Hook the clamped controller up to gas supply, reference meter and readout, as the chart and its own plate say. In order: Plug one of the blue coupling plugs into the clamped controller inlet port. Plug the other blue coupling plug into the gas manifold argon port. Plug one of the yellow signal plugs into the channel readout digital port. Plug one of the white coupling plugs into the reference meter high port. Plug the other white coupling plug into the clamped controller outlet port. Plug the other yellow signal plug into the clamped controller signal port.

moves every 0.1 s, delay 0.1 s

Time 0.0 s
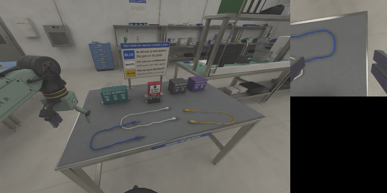C535 R421585322500600500400500490120e412553237 E494535

hold
E510503
E536509
E568517
E594523
E600524
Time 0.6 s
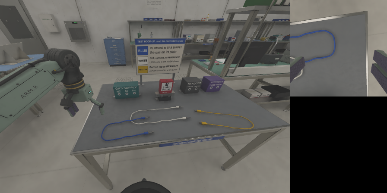C538 R438584334500600500400500507120e414552251 E504537

E585520
E554513
hold
hold
hold
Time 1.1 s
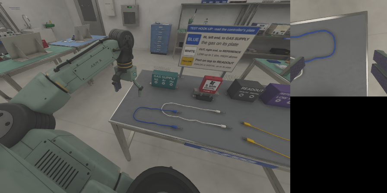C542 R478583349500600500409500541120e428550280 E524542

hold
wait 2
R508502496500505500460
R519505492500512500460
R534509486500522500460e504494504
R547512480500530500460e508490508
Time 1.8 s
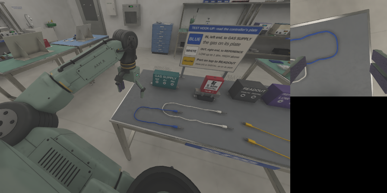C542 R482583347500600500413500549113e428551281 E524542

R555514475500534500460e510498518
R558515474500537499460e513508528
R559516474499538499460e517509534
R558516475499537500460e521508537
R558517475500537500466e527508540
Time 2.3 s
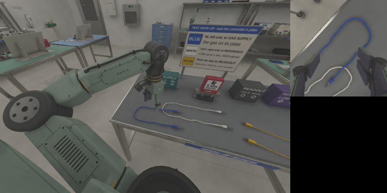C542 R510591335499600500458500591069e434551292 E524542

R557518475500536499500e531509540
R546521480499529499500e527510533
R534524485499522499500e522512526
R520522492500513499500e513511516
R508515497500505499500
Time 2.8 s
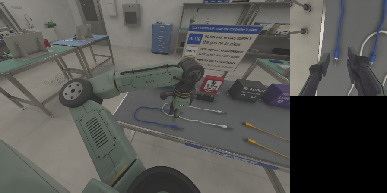C542 R536602323499600500515500599035e449555311 E524542

R502508499
hold
hold
hold
R500505500
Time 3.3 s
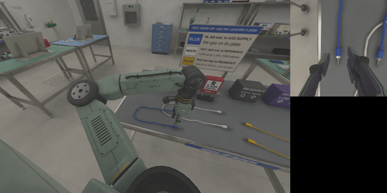C542 R539606323500600500519500598035e450557312 E524542

R500510500
R501518500500501500500
R502524500501502500500
R501526499e497509501
R500522499
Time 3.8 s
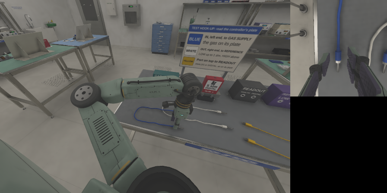C542 R539615322500600500521500598035e450561313 E524542

R500515500
R500509501500500499500
R500504500
hold
hold
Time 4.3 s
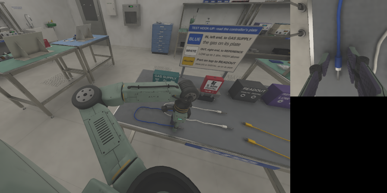C542 R539621323501600500521500598035e449564314 E524542

R500501500500500500465
hold
hold
hold
hold
hold
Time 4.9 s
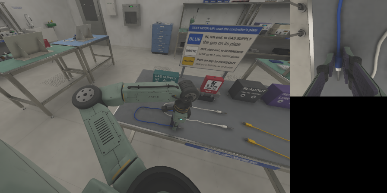C542 R539621322500600500521500598015e449564314 E524542

hold
hold
R500498500
R500491500
R501481501
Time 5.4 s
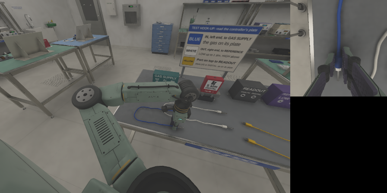C542 R539620322501600500521500598013e449564314 E524542

R503466507
R507456516e512478503
R515463530499501500500e522480510
R521476544500502500500e528488516
R525491553500502500500e534497521
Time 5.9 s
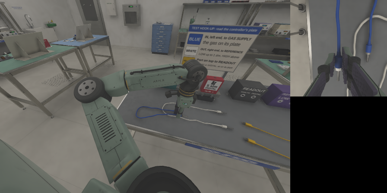C542 R544602332501600499522500598013e454557315 E524542

R526500557501502500500e536502522
R527505558501502500500e538504521
R526505558501502500500e539505519
R525504559e541505517
R525505558502502499500e543503515
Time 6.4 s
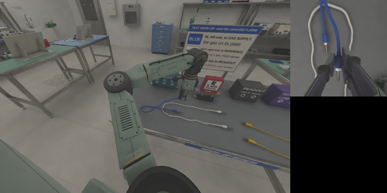C542 R559602365500600498526502597013e478558328 E524542

R525508557
R524512554502501500500
R521516547
R518517539
R513513527e529504502
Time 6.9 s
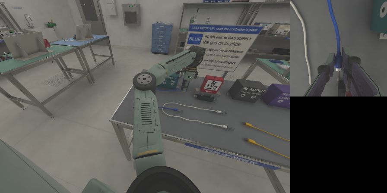C542 R569607389501600498527502596013e499562333 E524542

R508509516
R503504508
hold
hold
hold
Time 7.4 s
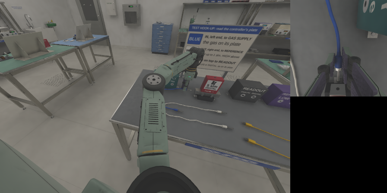C542 R572610395501600500527500596013e508563334 E524542

R506499498
R511498496501500501500
R513498496
R510499497
R508500498
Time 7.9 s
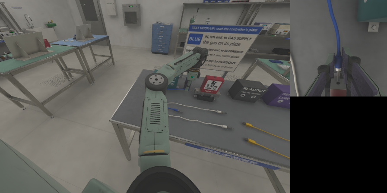C542 R577610394500600500527500596013e510563334 E524542

R507500498
hold
R502500499500500500500
hold
hold
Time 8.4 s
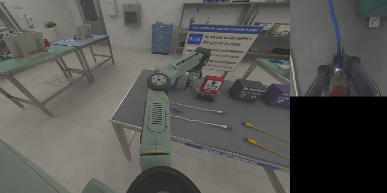C542 R579610393499600501527500596013e513563333 E524542

R506499498
R512499496
R516500495
R517500495
R518500495
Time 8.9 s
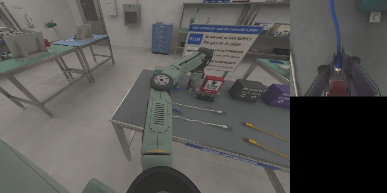C542 R583610392499600500527500596013e516563333 E524542

R518500495
R517499495
hold
R507499498
R500499500
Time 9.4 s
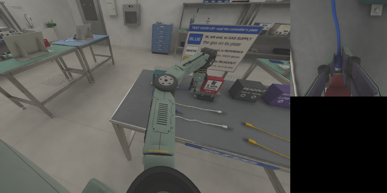C542 R585610391497600500526500596013e520563333 E524542

R498499500
R497499500e495497501
R497499500
hold
hold
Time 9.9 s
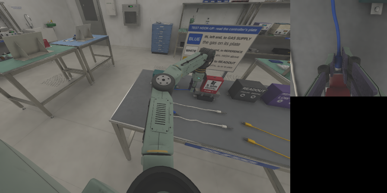C542 R585610391500600501527499596013e517563333 E524542

R500500500500500500500 B500500500
hold
hold
hold
R499500500500500500522
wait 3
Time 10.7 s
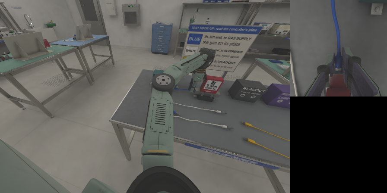C542 R585610391500600501527499596017e517563333 E524542

hold
hold
R498497500
R493489500
R486480497500502500500
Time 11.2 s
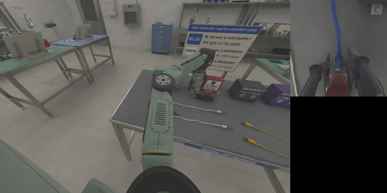C542 R584610391500600501527499596035e517563333 E524542

R475473487499507500500
R467474475499511500500e454485498
R461483465499514500500e442488495
R459491459499516500500e437494491
R459497456499516500500e441499489
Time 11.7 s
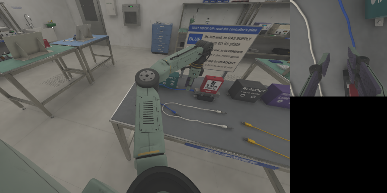C542 R568598380500600501543499590035e491556331 E524542

R459499455499517500500e445503487
R459501455498517500500e448505484
R462504458498516500500e453501481
R469511465498513501500e461495480
R478515475498509501500e473498485
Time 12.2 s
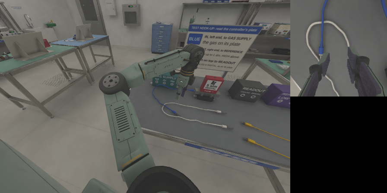C542 R549598359500600501565499576035e468557324 E524542

R488516487498505500500e485503492
R495513494
R499506498
hold
hold
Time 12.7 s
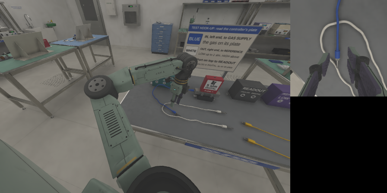C542 R543604352500600500572500569035e460557319 E524542

R501505499
R502511497
R503520494500501500500
R503527493
R503528495e498512502
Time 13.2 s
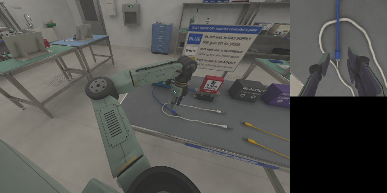C542 R544609351500600499572500569035e459560320 E524542

R502524498501500500500e499507501
R500517499
R499510500
R500504500
hold
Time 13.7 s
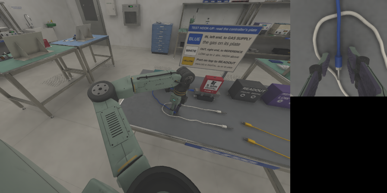C542 R544620349500600500572500569036e459564321 E524542

hold
R500500500500500500465
hold
hold
hold
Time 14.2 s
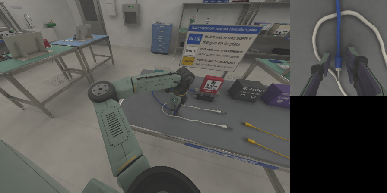C542 R544620349500600500572500569028e459565321 E524542

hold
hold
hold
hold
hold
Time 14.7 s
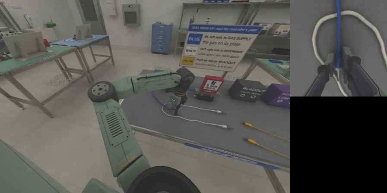C542 R544620349500600500572500569014e459565321 E524542

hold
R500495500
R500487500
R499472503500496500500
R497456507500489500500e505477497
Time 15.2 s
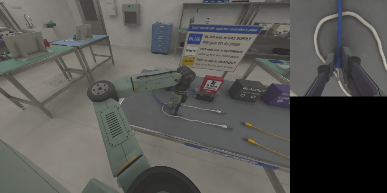C542 R544617349500600500572500569013e459564320 E524542

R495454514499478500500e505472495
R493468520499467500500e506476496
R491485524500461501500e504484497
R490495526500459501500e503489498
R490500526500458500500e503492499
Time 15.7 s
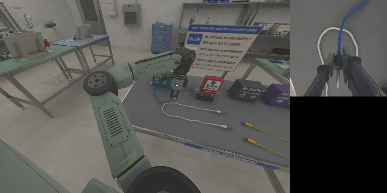C542 R541600359500600500528501596015e461553318 E524542

R490502527501458500500e504492499
R490503526501458500500e505493500
R490502526501459500500e505494500
R490502526501459500500e506494501
R491502526500460500500e508495502
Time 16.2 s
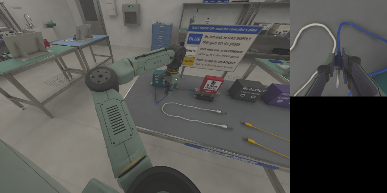C542 R535601373500600500452501588014e463549318 E524542

R491504528500459501500
R492507533501459501500
R495513537501464501500
R499518538501474500500e522510514
R503518532501485500500e521509512
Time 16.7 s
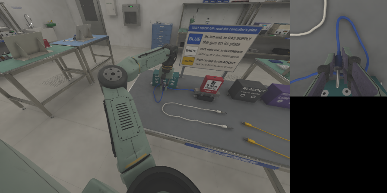C542 R532605390500600499407500536014e471549322 E524542

R504514522502493500500
R503508512
R501503505501500500500
hold
hold
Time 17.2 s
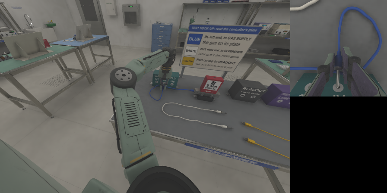C542 R533610398500600500404500527014e478553327 E524542

hold
R499502497498500501500
R498505493495500502500
R496509488490500503500
R494512485487500503500
R494514485487500503500
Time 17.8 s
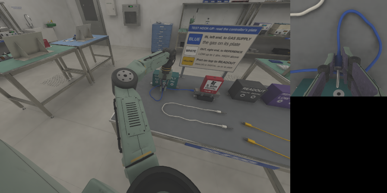C542 R532612395498600493404500527014e479555328 E524542

R496513488490500503500
R498510493494500503500
R499507497
R500504499499500500500
hold
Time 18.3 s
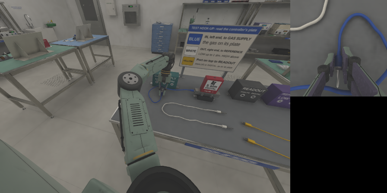C542 R531618390493597478404499527014e483559330 E524542

hold
R500500500
hold
hold
hold
R500500500
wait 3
R500500500500500500510
R500500500500500500508
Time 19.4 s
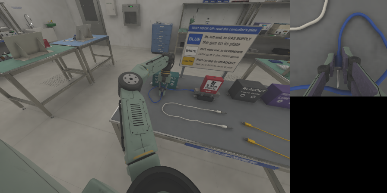C542 R531618390494597477404500526014e483560330 E524542

hold
hold
R500501500501500500500
R499503499504500499500
R499505498508500498500
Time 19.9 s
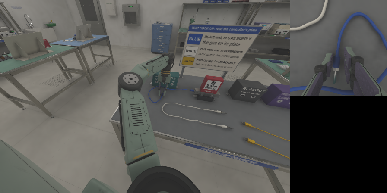C542 R531618390494597478404500526022e483560330 E524542

R499506498512500497500
R499505498514500496500
R499502498511500497500
R500501499507500498500
hold
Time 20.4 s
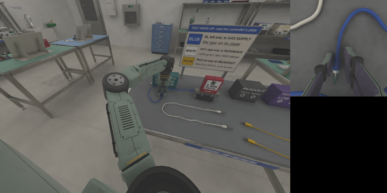C542 R530620389499600497404499526022e470557325 E524542

R500500500
hold
hold
hold
hold
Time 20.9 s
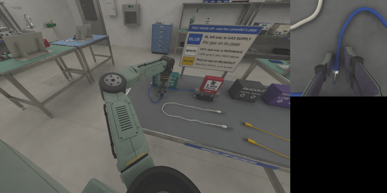C542 R530620389500600500404500526022e468557324 E524542

R501500503500503499500
R503500505500506499500e504498501
R503500504e504498501
R501500502
hold
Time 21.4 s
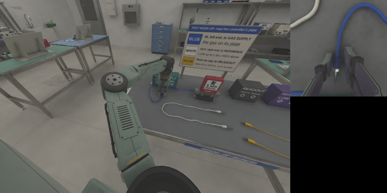C542 R531620391500600500405501532022e470557325 E524542

hold
hold
hold
R500500500500500500478
hold
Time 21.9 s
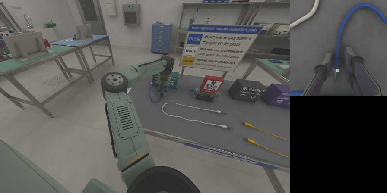C542 R531620391501600500405501531022e470557325 E524542

hold
hold
hold
hold
hold
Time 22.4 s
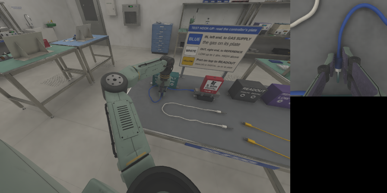C542 R531620391501600500405501531014e470557325 E524542

R500499499500504500500
R500497497500509500500
R501493494501518501500
R501489491501528501500
R501486489500535501500e495495496
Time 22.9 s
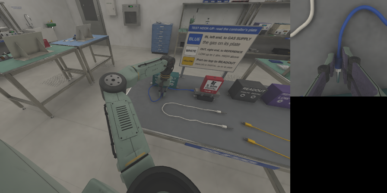C542 R532618389500600501413500549013e469557324 E524542

R502486488499537500500e496496497
R505485489499538500500e497496497
R506486490500538500500e498497498
R505478492500530500500e501493498
R504469496500518500500e504489498
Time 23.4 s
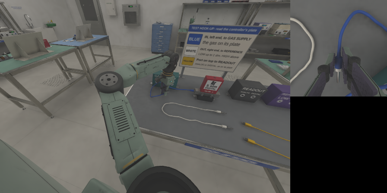C542 R533611383500600501463499593013e466555322 E524542

R503465500500506500500e508486499
R502469502499498500500e509486499
R501477502499496501500
R501485502500496501500
R500492501
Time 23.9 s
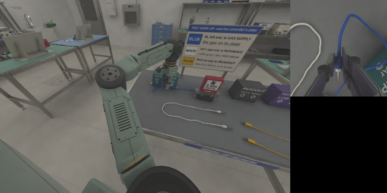C542 R535595383500600500469500595013e470549322 E524542

hold
hold
hold
hold
R500501503500494500500
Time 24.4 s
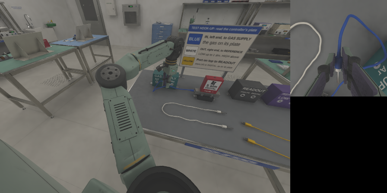C542 R535594383499600500468500595013e471548322 E524542

R500501508500487500500
R500502514500476499500
R499502520500466499500e512498504
R498503523500460500500e516497505
R499502523501461500500e516498506
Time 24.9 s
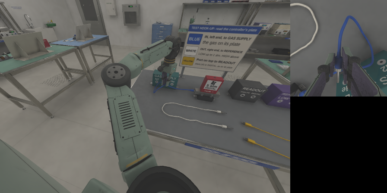C542 R534595390500600499433501574013e474548323 E524542

R499503522501464500500e515500505
R498503518501470500500
R499502512501479500500
R500500507501488500500
R500500503500494500500
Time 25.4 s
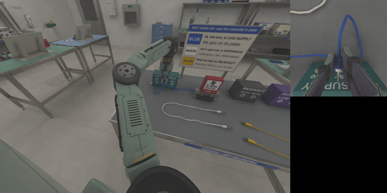C542 R534596399501600501404500529013e481548326 E524542

hold
hold
hold
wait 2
R500504500
R500509500
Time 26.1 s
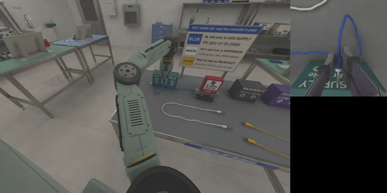C542 R534596400501600501403500526013e482549326 E524542

R500518501
R500524501
R499525498e494507501
R499521496
R498514496
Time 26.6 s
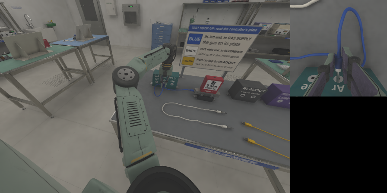C542 R534607400500600500403500526013e480552327 E524542

R498509497500501500500
R499504498
hold
hold
R501500505495499502500
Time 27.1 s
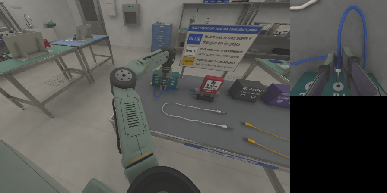C542 R533610398501600501404500526013e478554327 E524542

R502500508490498504500
R503501508
R502500507
R500499506500500500500
R501500507
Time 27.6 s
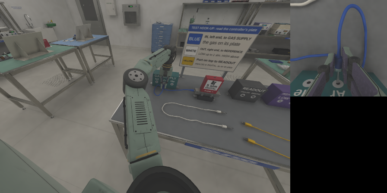C542 R534609402497600492403499525013e488556330 E524542

hold
R501501502
hold
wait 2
R501500503
R502500506
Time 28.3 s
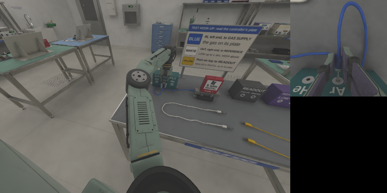C542 R535610403498600491403500525013e491557331 E524542

R502500505
hold
hold
R501501504
R502501507
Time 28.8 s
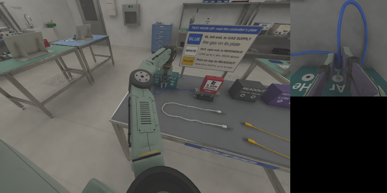C542 R535609405497600491403500524013e494558332 E524542

hold
R501501503
hold
hold
R500500500500500500500
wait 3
R500500500500500500510
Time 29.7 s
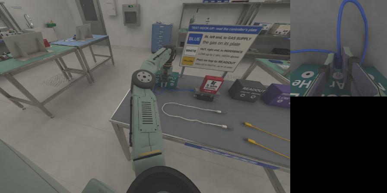C542 R535609406498600491403500524013e496558332 E524542

hold
hold
hold
R499501501502501500500
R499501501507502499500
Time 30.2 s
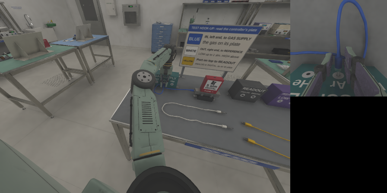C542 R535609406498600491403500525023e496558332 E524542

R499500500509502498500
R499500500506501498500
hold
hold
hold
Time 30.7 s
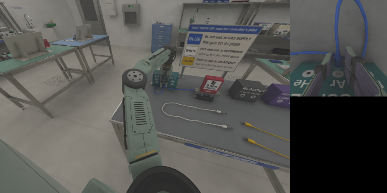C542 R535610407500600501404499527023e487557330 E524542

hold
R500500500
hold
hold
hold
R500500500500500500477
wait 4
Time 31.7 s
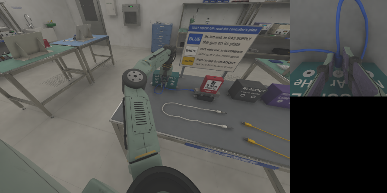C542 R535609407500600500404500527015e488557330 E524542

hold
hold
hold
hold
hold
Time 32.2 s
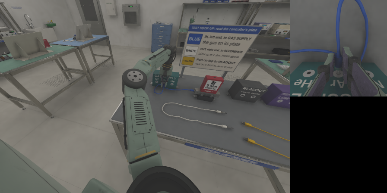C542 R535609407500600500404500527014e487557330 E524542

R500501502
R501501505
R502501509
R503501512
R504501515
R504501515
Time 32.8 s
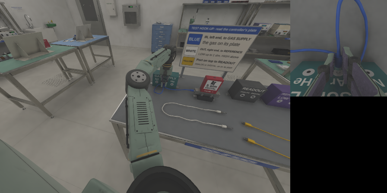C542 R536609409499600499404500527014e493558332 E524542

R503501510
R502501508
R501501505
R500501501
R499501498
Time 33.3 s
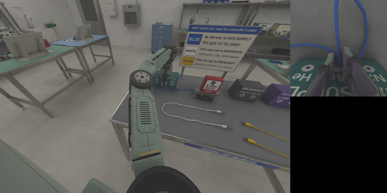C542 R536609410499600499404499527014e494559332 E524542

R499501496
hold
hold
R500499500500500500500
hold
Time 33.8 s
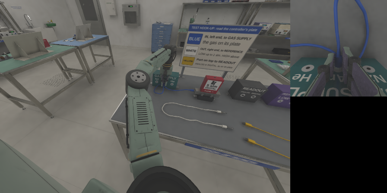C542 R536610409500600501404500527014e490558331 E524542

hold
hold
R500500500
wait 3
R500500500500500500521
hold
hold
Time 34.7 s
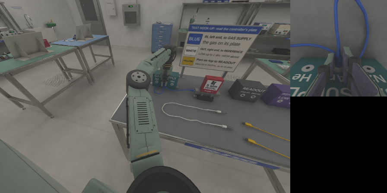C542 R536610410500600501404500527015e491558331 E524542

hold
hold
hold
hold
R499495497
R496487492499499500500
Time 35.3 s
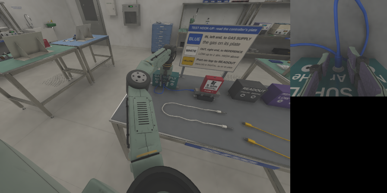C542 R536610410500600501404500527035e491558331 E524542

R488480482499493500500
R478476470499485500500
R467482462500477500500e448478476
R460492456499470500500e442479469
R456502453498466500500e441493468
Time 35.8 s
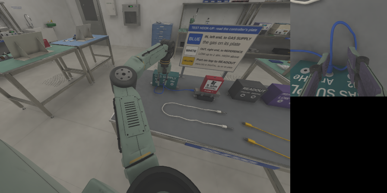C542 R528600398500600501400499507035e476550325 E524542

R456505454499466500500e444500466
R457507455499467500500
R456507453498466500500e451506461
R457506454498466500500e456506459
R459506457498468500500
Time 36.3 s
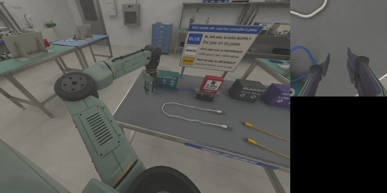C542 R505603374499600501414500448035e446549305 E524542

R466505464499473500500
R477504475499481500500
R488502487499489500500
R495501495
R499501498499499500500
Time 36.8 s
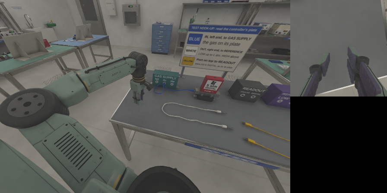C542 R490605358499600500443500418035e433549288 E524542

hold
R500500500
B500499500
B501497500
B501494500
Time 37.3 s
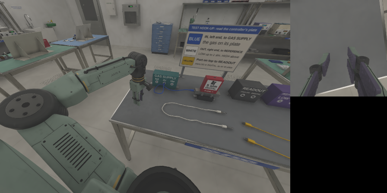C542 R489605357499600499443499418035e433549288 E524542

B502491500
R500500500 B503488500
B504486500
B504483500
B504480500
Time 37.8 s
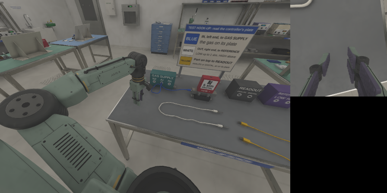C542 R489605357499600499443499418035e432549288 E524542

B505477501
B506474501
B507472500
B507470500
B507468500
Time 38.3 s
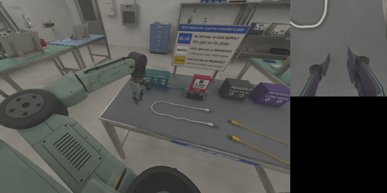C542 R489605357499600499443499418035e431549288 E524542

B508466501
R500500500 B508464501
B508463500
B509461500
B510459500
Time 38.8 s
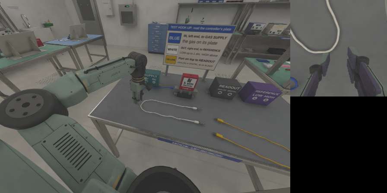C542 R489605357499600499443499418035e431549288 E524542

B510457501
B510456501
B510456501
B511454500
B511453500
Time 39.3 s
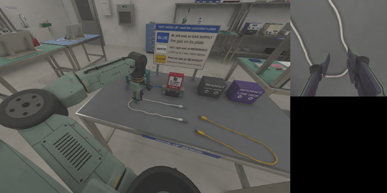C542 R489605357500600499443499418035e430549289 E524542

B510454500
B510453501
B511453501
B511453501
B511453500
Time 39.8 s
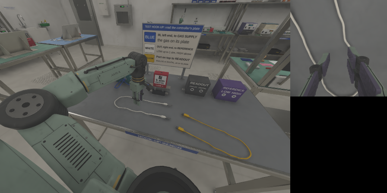C542 R489605357499600499443499418035e430549289 E524542

B510455500
B510456501
B510457501
B510456501
B510457500
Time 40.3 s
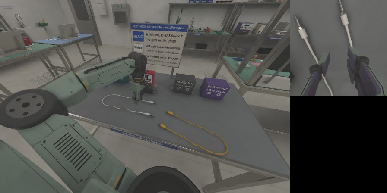C542 R489605357499600499443499418035e430549288 E524542

B510459500
B509462500
B508463501
B508465501
B508466500
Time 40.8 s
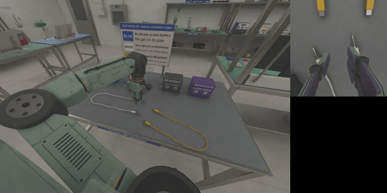C542 R489605357499600499443499418035e431549289 E524542

B507469500
B507471500
B506474501
B505476500
B505479500
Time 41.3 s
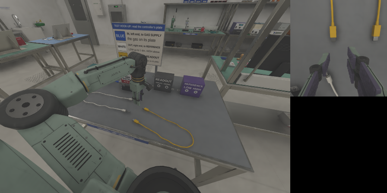C542 R489605357499600499443499418035e431549288 E524542

B505481500
B504484501
B503487500
B502489500
B501492500
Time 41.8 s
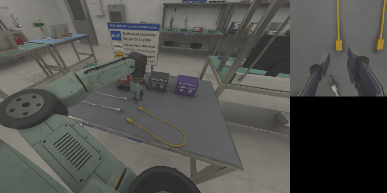C542 R489605357499600499443499418035e433549288 E524542

B501496500
hold
hold
hold
hold
R501504499
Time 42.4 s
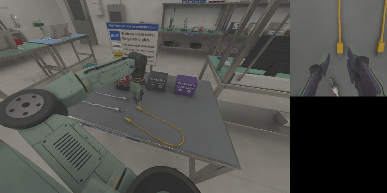C542 R489605357499600499443499418035e433549288 E524542

R502510497500499500500
R503518494501498500500
R504524493501498499500
R503525495
R501522498e498508501
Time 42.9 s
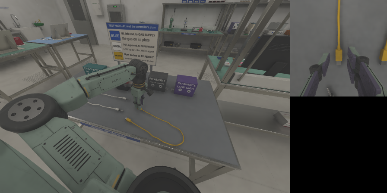C542 R491614355500600500445500416035e431552287 E524542

R500516500
R500510500
R501504500
hold
R500500500
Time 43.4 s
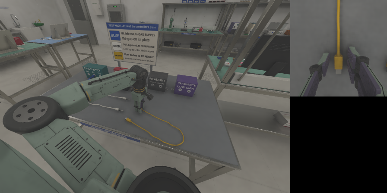C542 R491620355500600500445500416035e430555288 E524542

hold
R500500500500499500465
hold
hold
hold
hold
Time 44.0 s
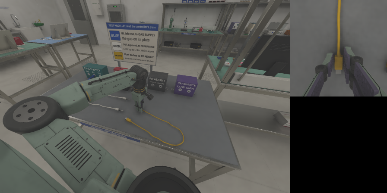C542 R491620355500600500446500416016e430555288 E524542

hold
hold
hold
R500499500
R500492500
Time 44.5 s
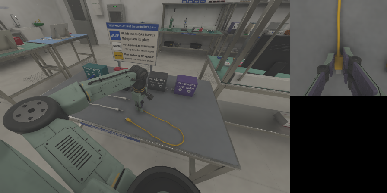C542 R491620355500600500446500416015e430555288 E524542

R500481501500501500500
R504466503500505500500
R509456507500511500500e511482507
R518461515500522500500e518485519
R526473523500532501500e522495530
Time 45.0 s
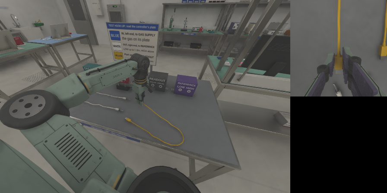C542 R493604357500600500436500423015e432550289 E524542

R532488527500537501500e525505537
R532499527500538500500e525509535
R532503527501538500500e526510533
R533504529501538500500e528511532
R533508532501536500500e531511531
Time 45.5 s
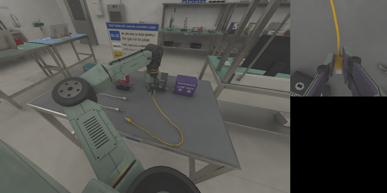C542 R510600371500600500402499480015e446552306 E524542

R533512537501535500500
R527516537501526500500
R519518533501515500500
R510515523501507500500
R505510515
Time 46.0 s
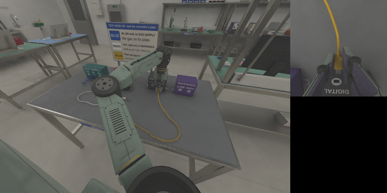C542 R524607389499600499404500527015e463559322 E524542

R502505507
hold
hold
hold
R501499504501500499500
R503499507
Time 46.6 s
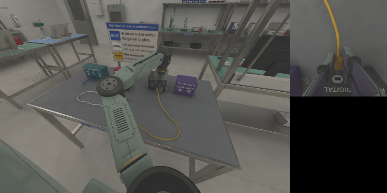C542 R525609391499600500404499527015e466561324 E524542

R503499507
R502500505e505498502
R501500506e505498502
R501499506e505499502
R501500504e504500502
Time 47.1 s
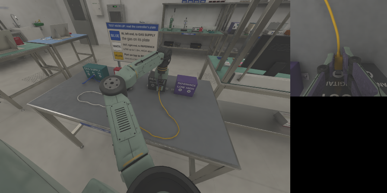C542 R526609395500600501404500527015e469561325 E524542

Re501499500
hold
hold
R501499505
R502499509
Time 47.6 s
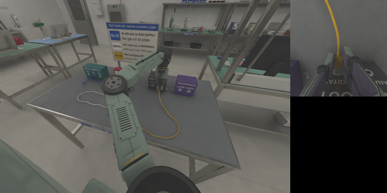C542 R526609395500600500404500528015e470560326 E524542

R503500511
R503500511
R502500509
R501500507502500499500
R501500504
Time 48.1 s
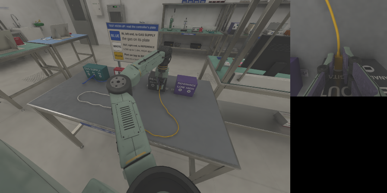C542 R527609398500600499404500528015e474561328 E524542

R500500502
R500500500
R499500499
hold
hold
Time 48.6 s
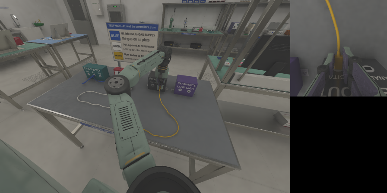C542 R527609397501600501404500528015e472561327 E524542

R500499499500500500520
hold
hold
hold
hold
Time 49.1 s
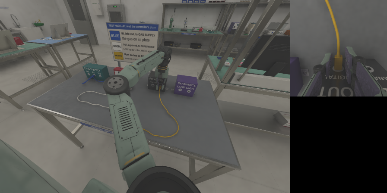C542 R527609397501600501404501528029e471561326 E524542

hold
R499499499
R498492497500501500500
R494484493500503500500
R482476484500510500500e481485487
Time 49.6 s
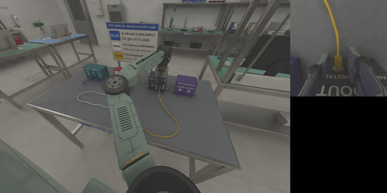C542 R526606396501600501404501529035e471561326 E524542

R467474476500517500500
R455480471500525500500
R448492470499531500500
R444499469499534501500e454506467
R444500469499534501500e457503463
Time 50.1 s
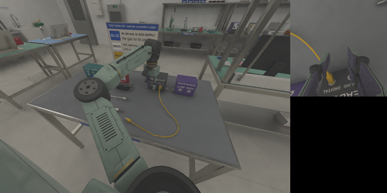C542 R506597383501600501424500565035e453557315 E524542

R444499469499534500500e462494459
R444500470499533500500e466496459
R442500470499534501500e468498456
R444501470499534500500e472497455
R445501471499533500500e476500457
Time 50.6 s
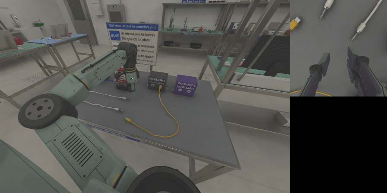C542 R476597367500600501476499597035e433556293 E524542

R445503471499532501500e479500456
R454510476500528501500e484499461
R466515482500521500500e488504471
R481516490499512500500e493509486
R491514496499506500500e496509494
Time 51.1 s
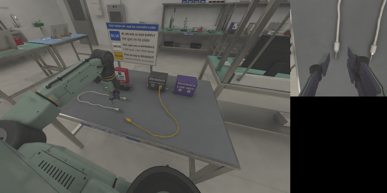C542 R452602354501600500524500597035e422557272 E524542

R498509499
hold
hold
hold
R500504500
R500510500
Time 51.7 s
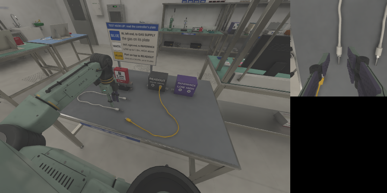C542 R451605354500600500527500596035e421559270 E524542

R500519501500501501500
R499525502501502501500
R500526501e497512498
R500523500e498508498
R500516500
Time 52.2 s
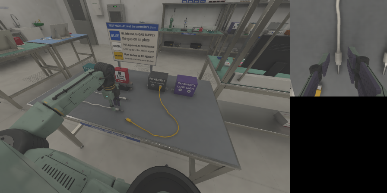C542 R451616354499600500529500596035e420565270 E524542

R500510500
R500504500
hold
hold
R500500500500500500465
hold
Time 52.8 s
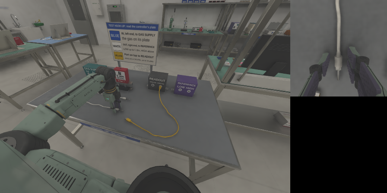C542 R451620354500600500529500596035e420567270 E524542

hold
hold
hold
hold
hold
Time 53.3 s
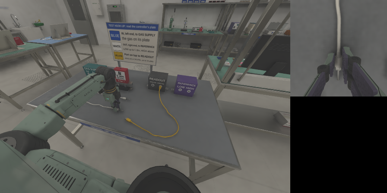C542 R451620354500600500529500596014e420567270 E524542

hold
R500495500
R500486500
R504472500500498500500
R512456501500495500500e507475506
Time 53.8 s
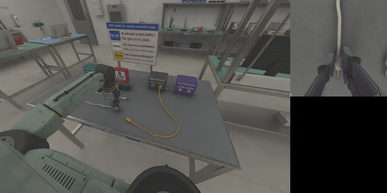C542 R451616354499600500528500596013e420566270 E524542

R527455502499490500500e511470512
R546467502499483500500e514473519
R560483503499478500500e516478525
R565494503500476500500e518482528
R567500503500475499500e520484530
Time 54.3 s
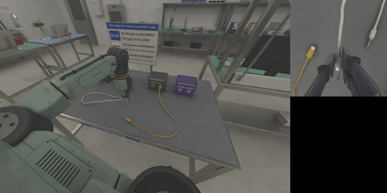C542 R473599355499600500501500600013e426553278 E524542

R566502503500475499500
R568502504500474499500e524498539
R566502504500474499500
R566502504500474499500e531503540
R566501503500475500500e535503540
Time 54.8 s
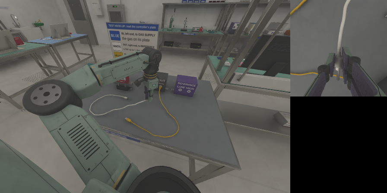C542 R508600357499600499455500589013e439548297 E524542

R566501503501475500500
R567501504501474499500e543503537
R566502504501474499500e545505534
R567502504500474499500e551499530
R564504506501476500500e553494524
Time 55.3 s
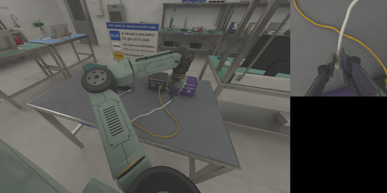C542 R544601359499600499420500560013e462549317 E524542

R564507511501476499500e556497522
R554512518501481499500e550503518
R541517524501487499500
R524517524501492499500
R512513519
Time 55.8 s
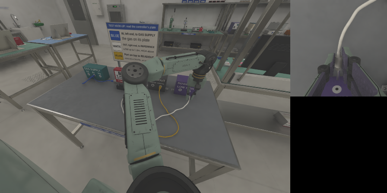C542 R572607367500600499405500530013e489549328 E524542

R503507512
R500503505
hold
hold
hold
hold
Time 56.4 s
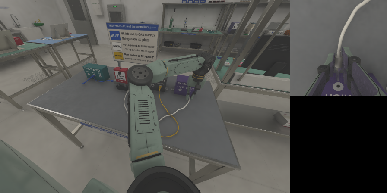C542 R574610371500600500404500528013e493553330 E524542

hold
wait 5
R502500505500499501500
R503499509500498501500
R503499508
R501500506
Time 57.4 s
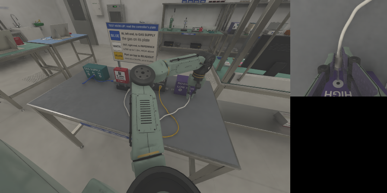C542 R575609374499600500404499526013e495553330 E524542

R502500506
R502500507
R501500505
hold
hold
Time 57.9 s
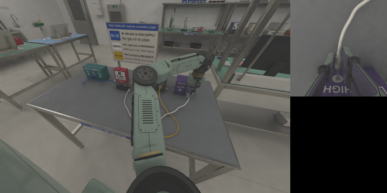C542 R575609376499600500404499527013e498554331 E524542

hold
hold
R502500506e506498500
R504500512
R505500515
R505500516
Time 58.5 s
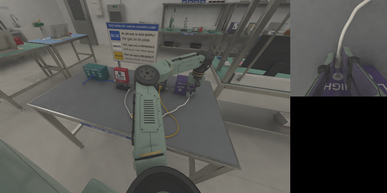C542 R576609378499600499404499527013e500554331 E524542

R505500515
R505501517
hold
hold
R501500504
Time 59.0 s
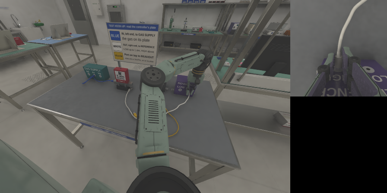C542 R578609383499600498404499526013e505556332 E524542

R500500501
R499500498
R499500497
R499499496
R499499497
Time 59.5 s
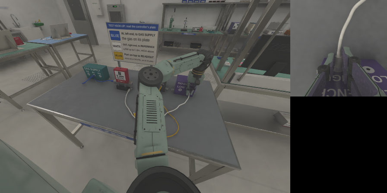C542 R577609382500600500404500526013e503555332 E524542

hold
hold
R500499499500500500500
hold
hold
hold
R500500500
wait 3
R500500500500500500519
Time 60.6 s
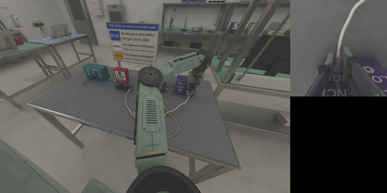C542 R577609382500600501404500526013e503555332 E524542

hold
hold
hold
hold
hold
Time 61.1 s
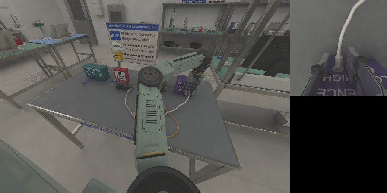C542 R577609382500600501404500526033e503555332 E524542

R499498499
R497490495499500500500
R491482493
R475475493500499500500
R459475495e465483491
R445483500499498500500e456487488
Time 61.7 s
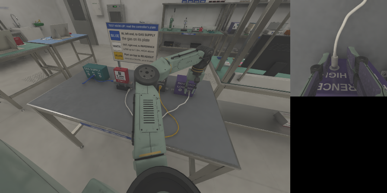C542 R572603380500600500403500526033e497552330 E524542

R439492504499498500500e453494487
R437499506499498500500e454499486
R435500506499497501500e456500484
R436500505e459501483
R437500506500498500500e462501482
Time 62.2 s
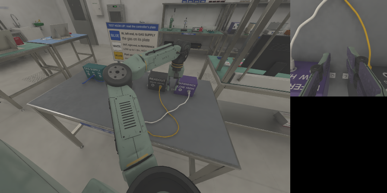C542 R541598382500600500402500522033e473548323 E524542

R437501506500497500500e465502481
R436501506e468503481
R437500506499498501500e471504481
R437500506499497501500e475503482
R437501506500497500500e477503482
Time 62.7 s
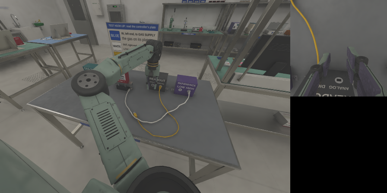C542 R506598385500600500402500518033e454550313 E524542

R437501506500498500500e479504483
R436502506500498501500e482505485
R441504506500498501500e486505488
R450510505500498500500e488508491
R462515503500498500500e490509494
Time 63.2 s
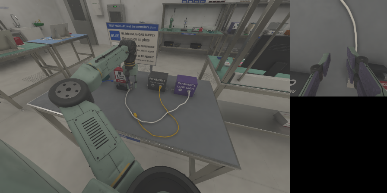C542 R473599388500600499401500514033e443552304 E524542

R477517502500499501500
R491514501
hold
R500502500
R500500500
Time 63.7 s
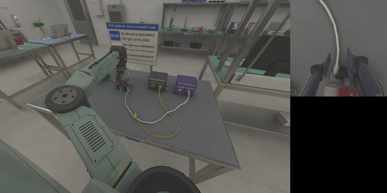C542 R462606389500600499401500512033e440556303 E524542

hold
R500501500500500500494
R500504500
R501510501
R501519502
R502525502501500500500
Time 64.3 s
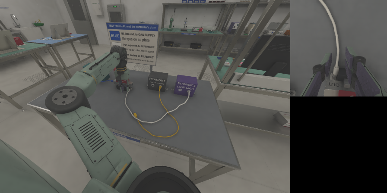C542 R462608389500600499401500512027e440557303 E524542

R502525501e496511499
R501521500e498506500
R500514500e499505501
R500509500
hold
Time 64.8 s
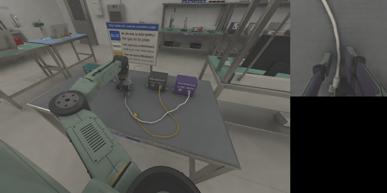C542 R463619390499600500401499512027e439562303 E524542

hold
R500500500500500500474
hold
hold
hold
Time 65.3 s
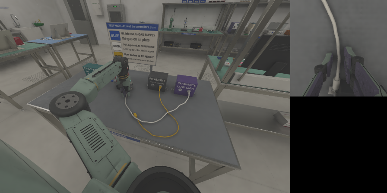C542 R463620390500600500401500512019e438563303 E524542

hold
hold
hold
hold
hold
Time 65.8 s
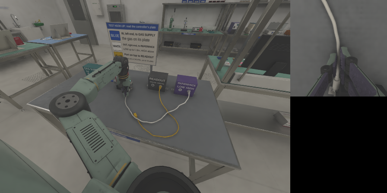C542 R463620390500600500401500512005e438563303 E524542

R500497499500499500500
R500493496
R501491487500498499500
R503493476500497499500
R503497470500496500500
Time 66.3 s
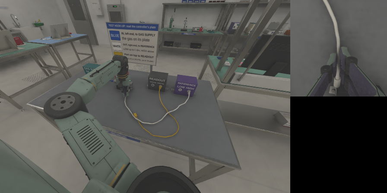C542 R463618386500600500400500510005e437562301 E524542

R503501472499496500500e487494479
R503505481
R501507490499499499500
R500506496
R500503499
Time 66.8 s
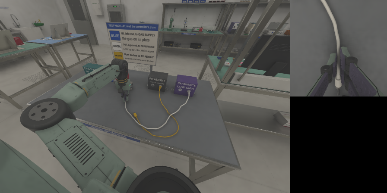C542 R464619375500600500400500505005e431560292 E524542

hold
hold
hold
hold
hold
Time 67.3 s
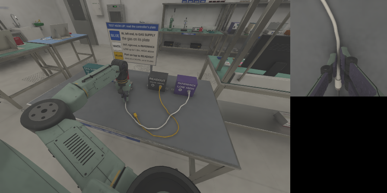C542 R464619376501600500400501505005e431561292 E524542

hold
hold
hold
hold
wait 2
R500500500500499500530
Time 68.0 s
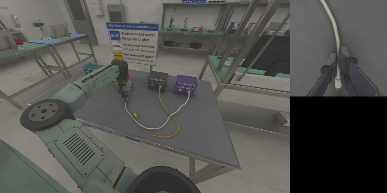C542 R464619376501600500400501505005e431561292 E524542

hold
hold
hold
hold
hold
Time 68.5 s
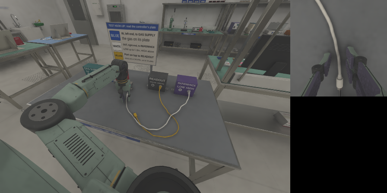C542 R464619376501600500400501504034e431561292 E524542

R500500501
R500500504
R501501510500501501500
R501501518
R501501523
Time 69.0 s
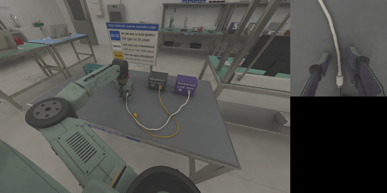C542 R465620379500600500400500505036e432561293 E524542

R501501523
R501500518e511499514
R501500513
R500500507
R500500503
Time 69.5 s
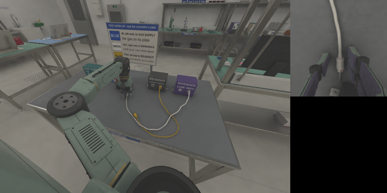C542 R465620388500600500400500505036e438562302 E524542

hold
hold
hold
R499500502500499500500
R499500504500498500500
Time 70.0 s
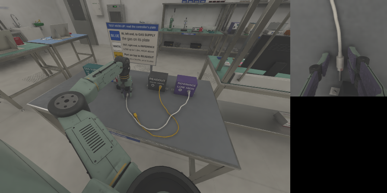C542 R465620389500600500400500505036e438562302 E524542

R499501505500497500500
R499500504
R499500502
R500500501501499500500
R500500500
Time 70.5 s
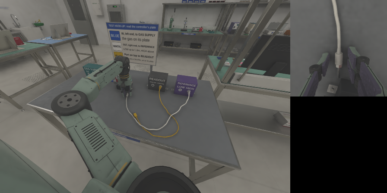C542 R464620390500600500400500502036e439563304 E524542

R500500500500500500500
hold
R500500500
hold
R500500499
R500500499
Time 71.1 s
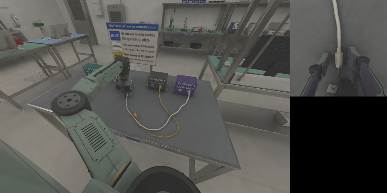C542 R465620390500600500400500501036e439563304 E524542

hold
hold
R500500500500500500465
hold
hold
hold
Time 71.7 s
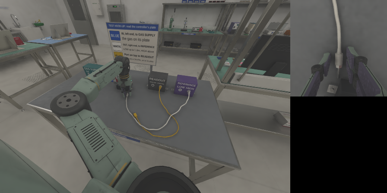C542 R465620390500600500400500502027e439563303 E524542

hold
hold
hold
hold
hold
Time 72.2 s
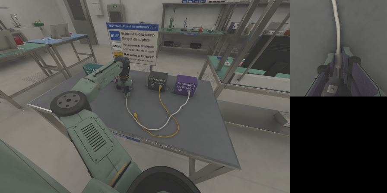C542 R465620390500600500400500502014e439563303 E524542

hold
R500495499
R500487499
R500473497500498500500
R500458493500495500500e502477493
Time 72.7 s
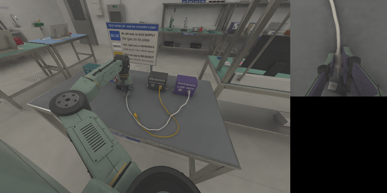C542 R465616390500600500400500501014e439562303 E524542

R501455480501488500500e495472482
R501465463503479500500e483474465
R505480450504470501500e477478454
R512496446503464501500e477493457
R523507464503462501500e489499479
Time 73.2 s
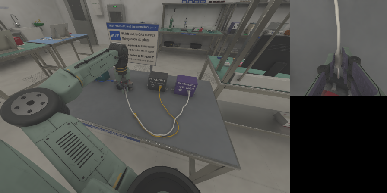C542 R466599373497600506406499465014e433549289 E524542

R535511495503462502500e505503512
R539509524502463503500e522505541
R537507544503463503500
R528506553503467503500
R523508557503473503500
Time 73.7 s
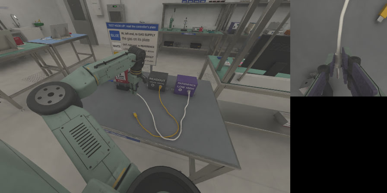C542 R483603379488599506449499414014e439550297 E524542

R516513552502482503500e542507541
R511515546502489502500
R506513534502495501500
R502510522
R500506513502500501500
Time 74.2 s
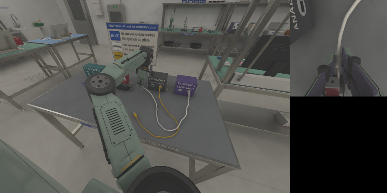C542 R490610402483599503473499404014e460555319 E524542

hold
hold
hold
hold
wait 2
R496500502500500499500
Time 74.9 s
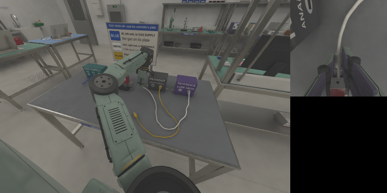C542 R490611405483598505473500404014e462556320 E524542

R492499503500501498500
R491499503
R492500502
R493500502
R493500502
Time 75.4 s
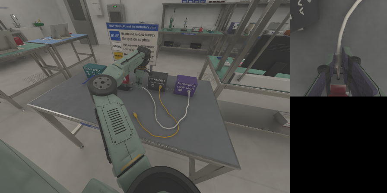C542 R486610406484599505472500404014e461557320 E524542

hold
R498500501
hold
R500500500
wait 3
R494500502
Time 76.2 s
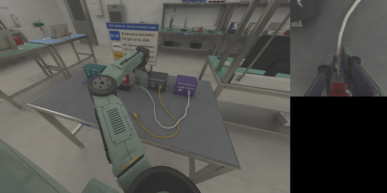C542 R485610406484599505472500404014e460557320 E524542

R488500504
R482500506e500499500
R477500507e499498499
R474500508
R474499508
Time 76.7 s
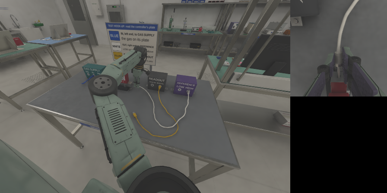C542 R482610407487599504471500404014e460557320 E524542

R478499505
R482497502
R490497500
R498497499
R500497498
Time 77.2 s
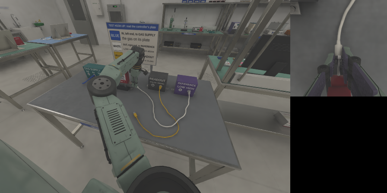C542 R479611408486599505471501404014e460558320 E524542

R502498498
hold
hold
hold
hold
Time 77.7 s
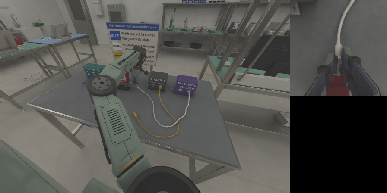C542 R480610408484599505472501404014e460557319 E524542

R498500501
R495500502
hold
R497500501
R493500502
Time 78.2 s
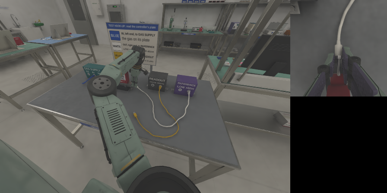C542 R479610408485599505472500404014e460557320 E524542

R489500503
hold
hold
R495501502
R500501500
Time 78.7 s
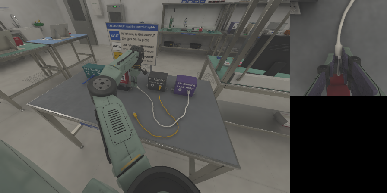C542 R478610408486599504472500404014e460558320 E524542

R502500499
R503500499
hold
hold
hold
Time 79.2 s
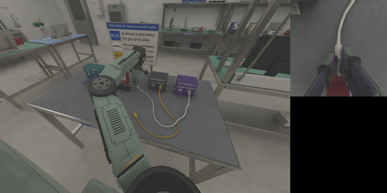C542 R479610408484599505472501404014e460558320 E524542

hold
hold
R498501501
R495501501e501497501
R495500501
R496499501
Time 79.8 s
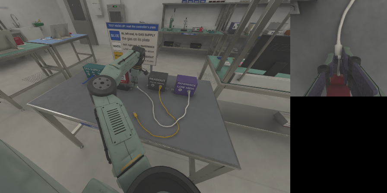C542 R479610408485599505472500404014e460557320 E524542

R491499503
R487499504
R486500504
R488500504
R494500502
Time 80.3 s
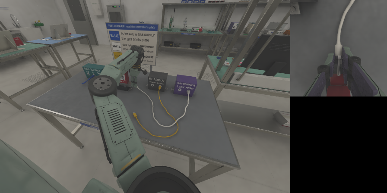C542 R478610408487599504472500404014e460558320 E524542

R500500500
R502500499
R503499499
R502499499
hold
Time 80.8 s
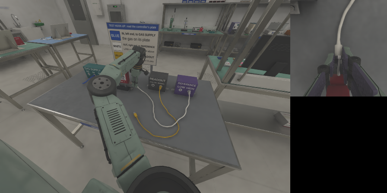C542 R480610408484599505472500404014e460557320 E524542

hold
hold
R500500500
R499500500
hold
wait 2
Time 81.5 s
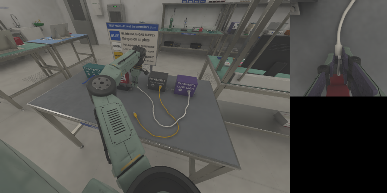C542 R479610408484599505472501404014e460557319 E524542

R505501499
R511502496499501497500
R516508490495505487500
R516514484491509476500e486520496
R511517481490509473500e484523496
R507515482491508478500e488523498
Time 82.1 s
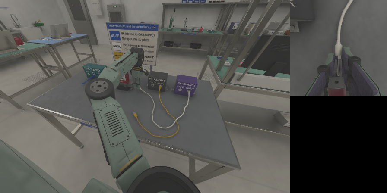C542 R486614403507600497464500407014e455564318 E524542

R504513488494505486500
R502510495497502494500
R500505499
hold
hold
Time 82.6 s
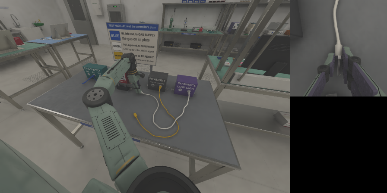C542 R487619399524596489458500409014e453569318 E524542

R501501500500500501512
hold
hold
R499500500
hold
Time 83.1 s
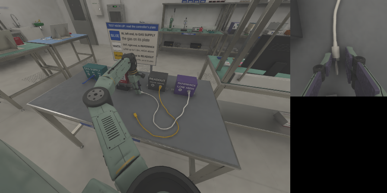C542 R487619399524597489458500409026e453569318 E524542

R501501499501500502500
R504502498502500504500
R507503496504500508500
R510504495505500511500
R511503495505500512500
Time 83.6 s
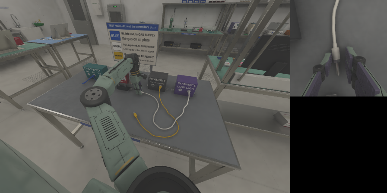C542 R489619398515599493458500409026e452568317 E524542

R511503496505500510500
R507501497503500507500
R504501498502500505500
R502500499
hold
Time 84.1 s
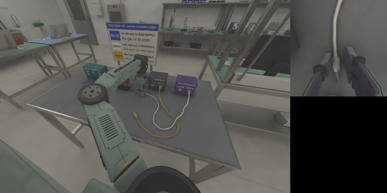C542 R492620396500600500458500409026e452564316 E524542

hold
hold
hold
R499500502500498500500
R498500504500497500500
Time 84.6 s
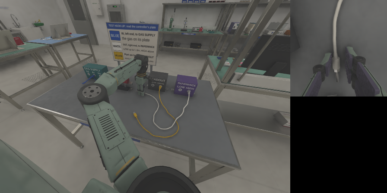C542 R493620396500600500458500409026e452564316 E524542

R498500503500498500500
hold
hold
R500500500500500500474
hold
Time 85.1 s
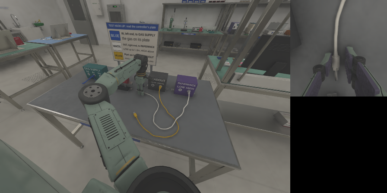C542 R492620397500600500461500408026e452564316 E524542

hold
hold
hold
hold
hold
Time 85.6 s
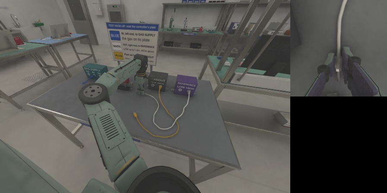C542 R492620397500600500461500408014e452564316 E524542

hold
R500499500
R500495500e501494499
R500490501500499500500
R499482504500498500500
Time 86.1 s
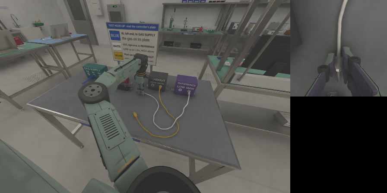C542 R492619397500600500461500408013e453563316 E524542

R498477508500496500500
R496480514500494500500
R495489517501492501500
R495494514501493501500
R497497509501496501500
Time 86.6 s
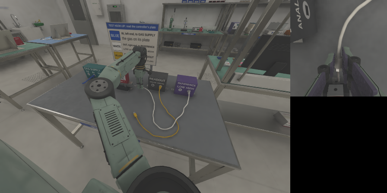C542 R490610403500600500470500404013e458559319 E524542

R498498504500498500500
hold
hold
R496500501
R493500503500499499500
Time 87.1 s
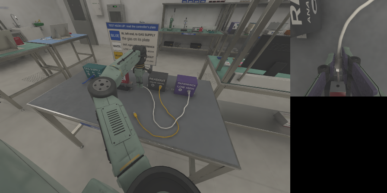C542 R489609405500600500473500404013e460559320 E524542

R492500503
R494500502
R494500501
R494500502
R495500501
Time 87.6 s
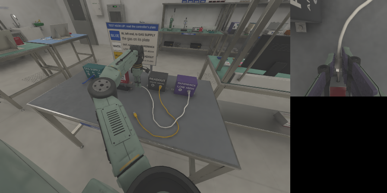C542 R486609406501600500474500404013e460560320 E524542

hold
R500500500
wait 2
R494500502e500497498
R488500504
R485500505
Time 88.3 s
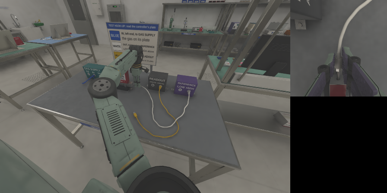C542 R484609407500600500474500403013e460560320 E524542

R483500506
R484500505
R483501506
R483501505502500502500
hold
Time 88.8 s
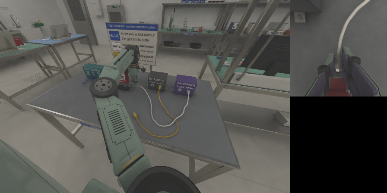C542 R479609408502600499474499403014e460560321 E524542

R496501502
R499500501
R501500500
R502500499
R502500499
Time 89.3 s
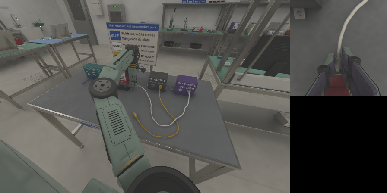C542 R479609408501600500474500404013e460560320 E524542

hold
hold
R502500500500500500522
hold
hold
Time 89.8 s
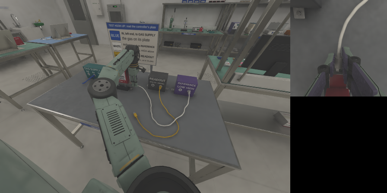C542 R479609408501600501474501404015e460560320 E524542

R501500500
hold
hold
R501496499
R504489497
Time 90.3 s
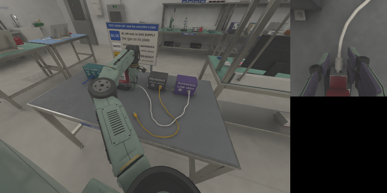C542 R480609408501600501474501404036e460560320 E524542

R506480487500504500500
R508473472500509500500e481481482
R508475459500514500500e471480472
R506485448499518500500e465486466
R504494442499521500500e462493462
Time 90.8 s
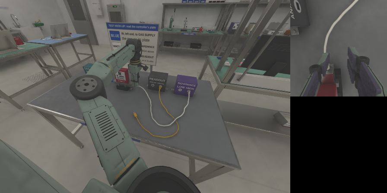C542 R484599395500600501459501409036e452553313 E524542

R502498439499522500500e464496461
R502499439499522499500e468498461
R502500440498522499500
R502500440498522500500
R502501441498521500500
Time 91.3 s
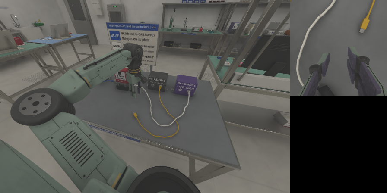C542 R485598363500600501427501432036e434551292 E524542

R502506446499519500500e480507466
R501513456499516499500e484509471
R501516471498511499500
R501516485498506500500
R501511494
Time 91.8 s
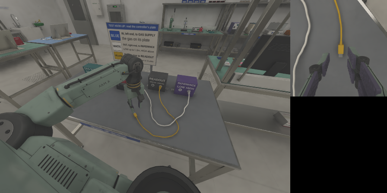C542 R486603340500600501411500454036e424556276 E524542

hold
R500501500
hold
hold
R499505500
R498510500
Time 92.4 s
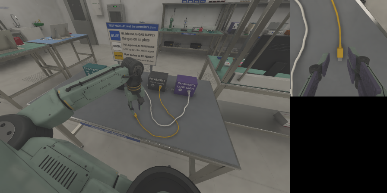C542 R486605340500600500411499455036e424557276 E524542

R497519500500500499500
R497526500
R498526500
R499523500e498508499
R500516500
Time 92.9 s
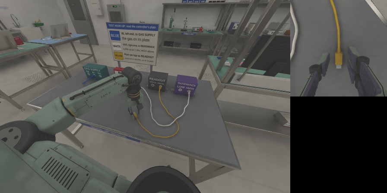C542 R485616340500600499411500455036e422563275 E524542

R500510500
hold
R500501500
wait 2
R500500500500500500464
hold
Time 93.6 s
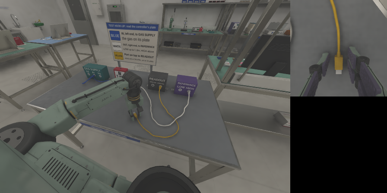C542 R484620340500600500411500455036e422565275 E524542

hold
hold
hold
hold
hold
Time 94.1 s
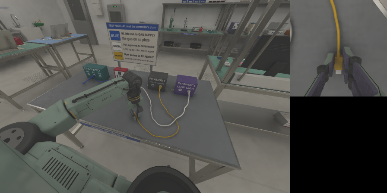C542 R484620340500600500411500455016e422565275 E524542

hold
hold
hold
R500495500
R500487500
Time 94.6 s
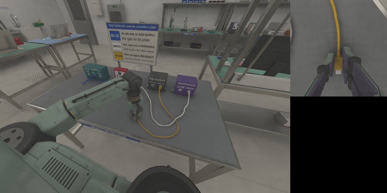C542 R484620340500600500411500455015e422565275 E524542

R500473497499497499500
R500458493496493498500
R502453487491485495500e504476495
R507457481486475490500e503480493
R514468483484469486500e500490492
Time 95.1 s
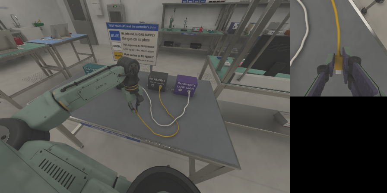C542 R485602336507599492419501441015e423557274 E524542

R520476490485467483500e499497493
R524480500486467481500e498502495
R525479511488466480500e497505495
R524477523492466479500e496508495
R522476534495466478500e496509495
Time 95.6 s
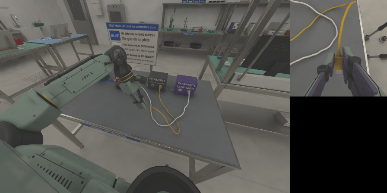C542 R496589335545588484467500406015e422555270 E524542

R517476544497467477500e495513496
R510478553500466477500e495515496
R501480559503467478500e495516495
R492482561505468479500e495516494
R484485561507469481500e495517494
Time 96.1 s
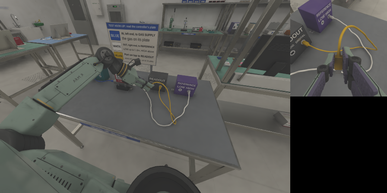C542 R502577361576563520525500403015e421561269 E524542

R476487561509471483500e496514495
R469488556510473485500
R463488554511473486500
R458488549512474488500
R453488546512474489500e498504494
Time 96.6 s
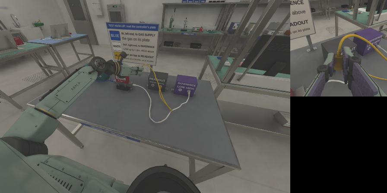C542 R487570391569534564569499427015e419568267 E524542

R450488540512476490500e499498495
R446490535513476492500
R447494528513478494500
R453499521511481495500
R464504515509485496500
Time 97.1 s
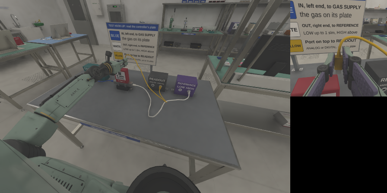C542 R461565409540508591592499460015e418569266 E524542

R479508508505491498500
R490508503502496499500
R496505501
hold
hold
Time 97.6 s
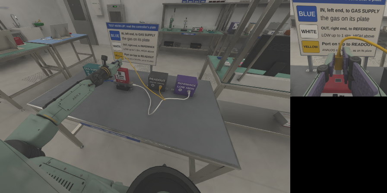C542 R453567413530501596596499470015e418570265 E524542

hold
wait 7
R500505499
R500509499500499499500
R500510499
R500508500
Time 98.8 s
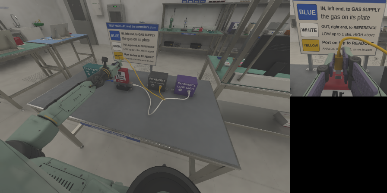C542 R453570412529501596596498471015e418571265 E524542

R500507500
R500506500
R500504500
R500502500500500500500
hold
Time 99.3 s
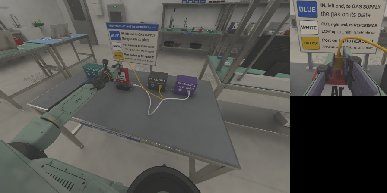C542 R453573412529500596596498471015e418573265 E524542

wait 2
R500505500
R500510500
R500513500
R500513500
R500514500
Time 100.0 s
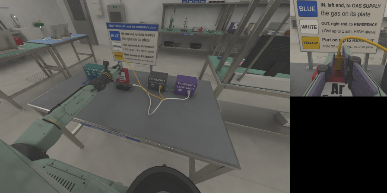C542 R453574412529499596596498471015e418576265 E524542

hold
hold
hold
R500506500
R500502500
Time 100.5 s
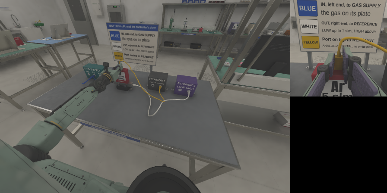C542 R453575413529498596596498471015e417578265 E524542

R500499500
R500498500
hold
hold
R500498499500500500530
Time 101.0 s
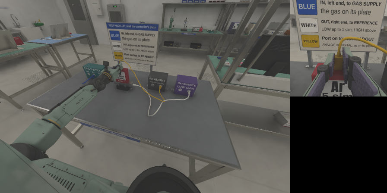C542 R453575412529501596596498471015e418575265 E524542

hold
R500499500
hold
hold
hold
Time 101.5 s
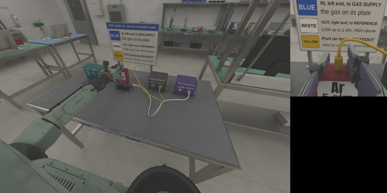C542 R453575412529501596596498471040e418574265 E524542

hold
hold
R499500497
R497499491
R495493484
R493485477
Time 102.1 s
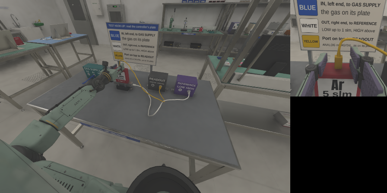C542 R452574410529501596596498471045e417574263 E524542

R493476476
R494467480
R496461486
R497459488
R497464489
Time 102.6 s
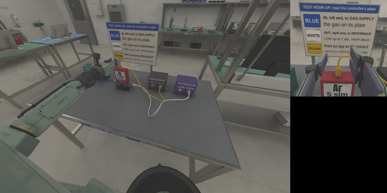C542 R449558399529501596596498471045e417565252 E524542

R497468491
R497476493
R499484496
R500492498
hold
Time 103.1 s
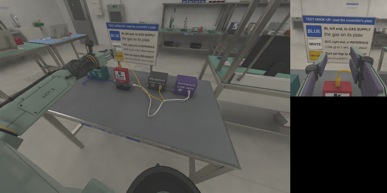C542 R448545395529501596596498471045e418557248 E524542

hold
R500500500
hold
hold
hold
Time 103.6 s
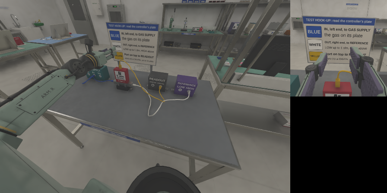C542 R448545395529501596596498471045e418557248 E524542

hold
hold
hold
hold
hold
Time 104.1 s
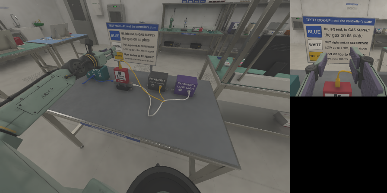C542 R448545395529501596596498471045e418557248 E524542

done
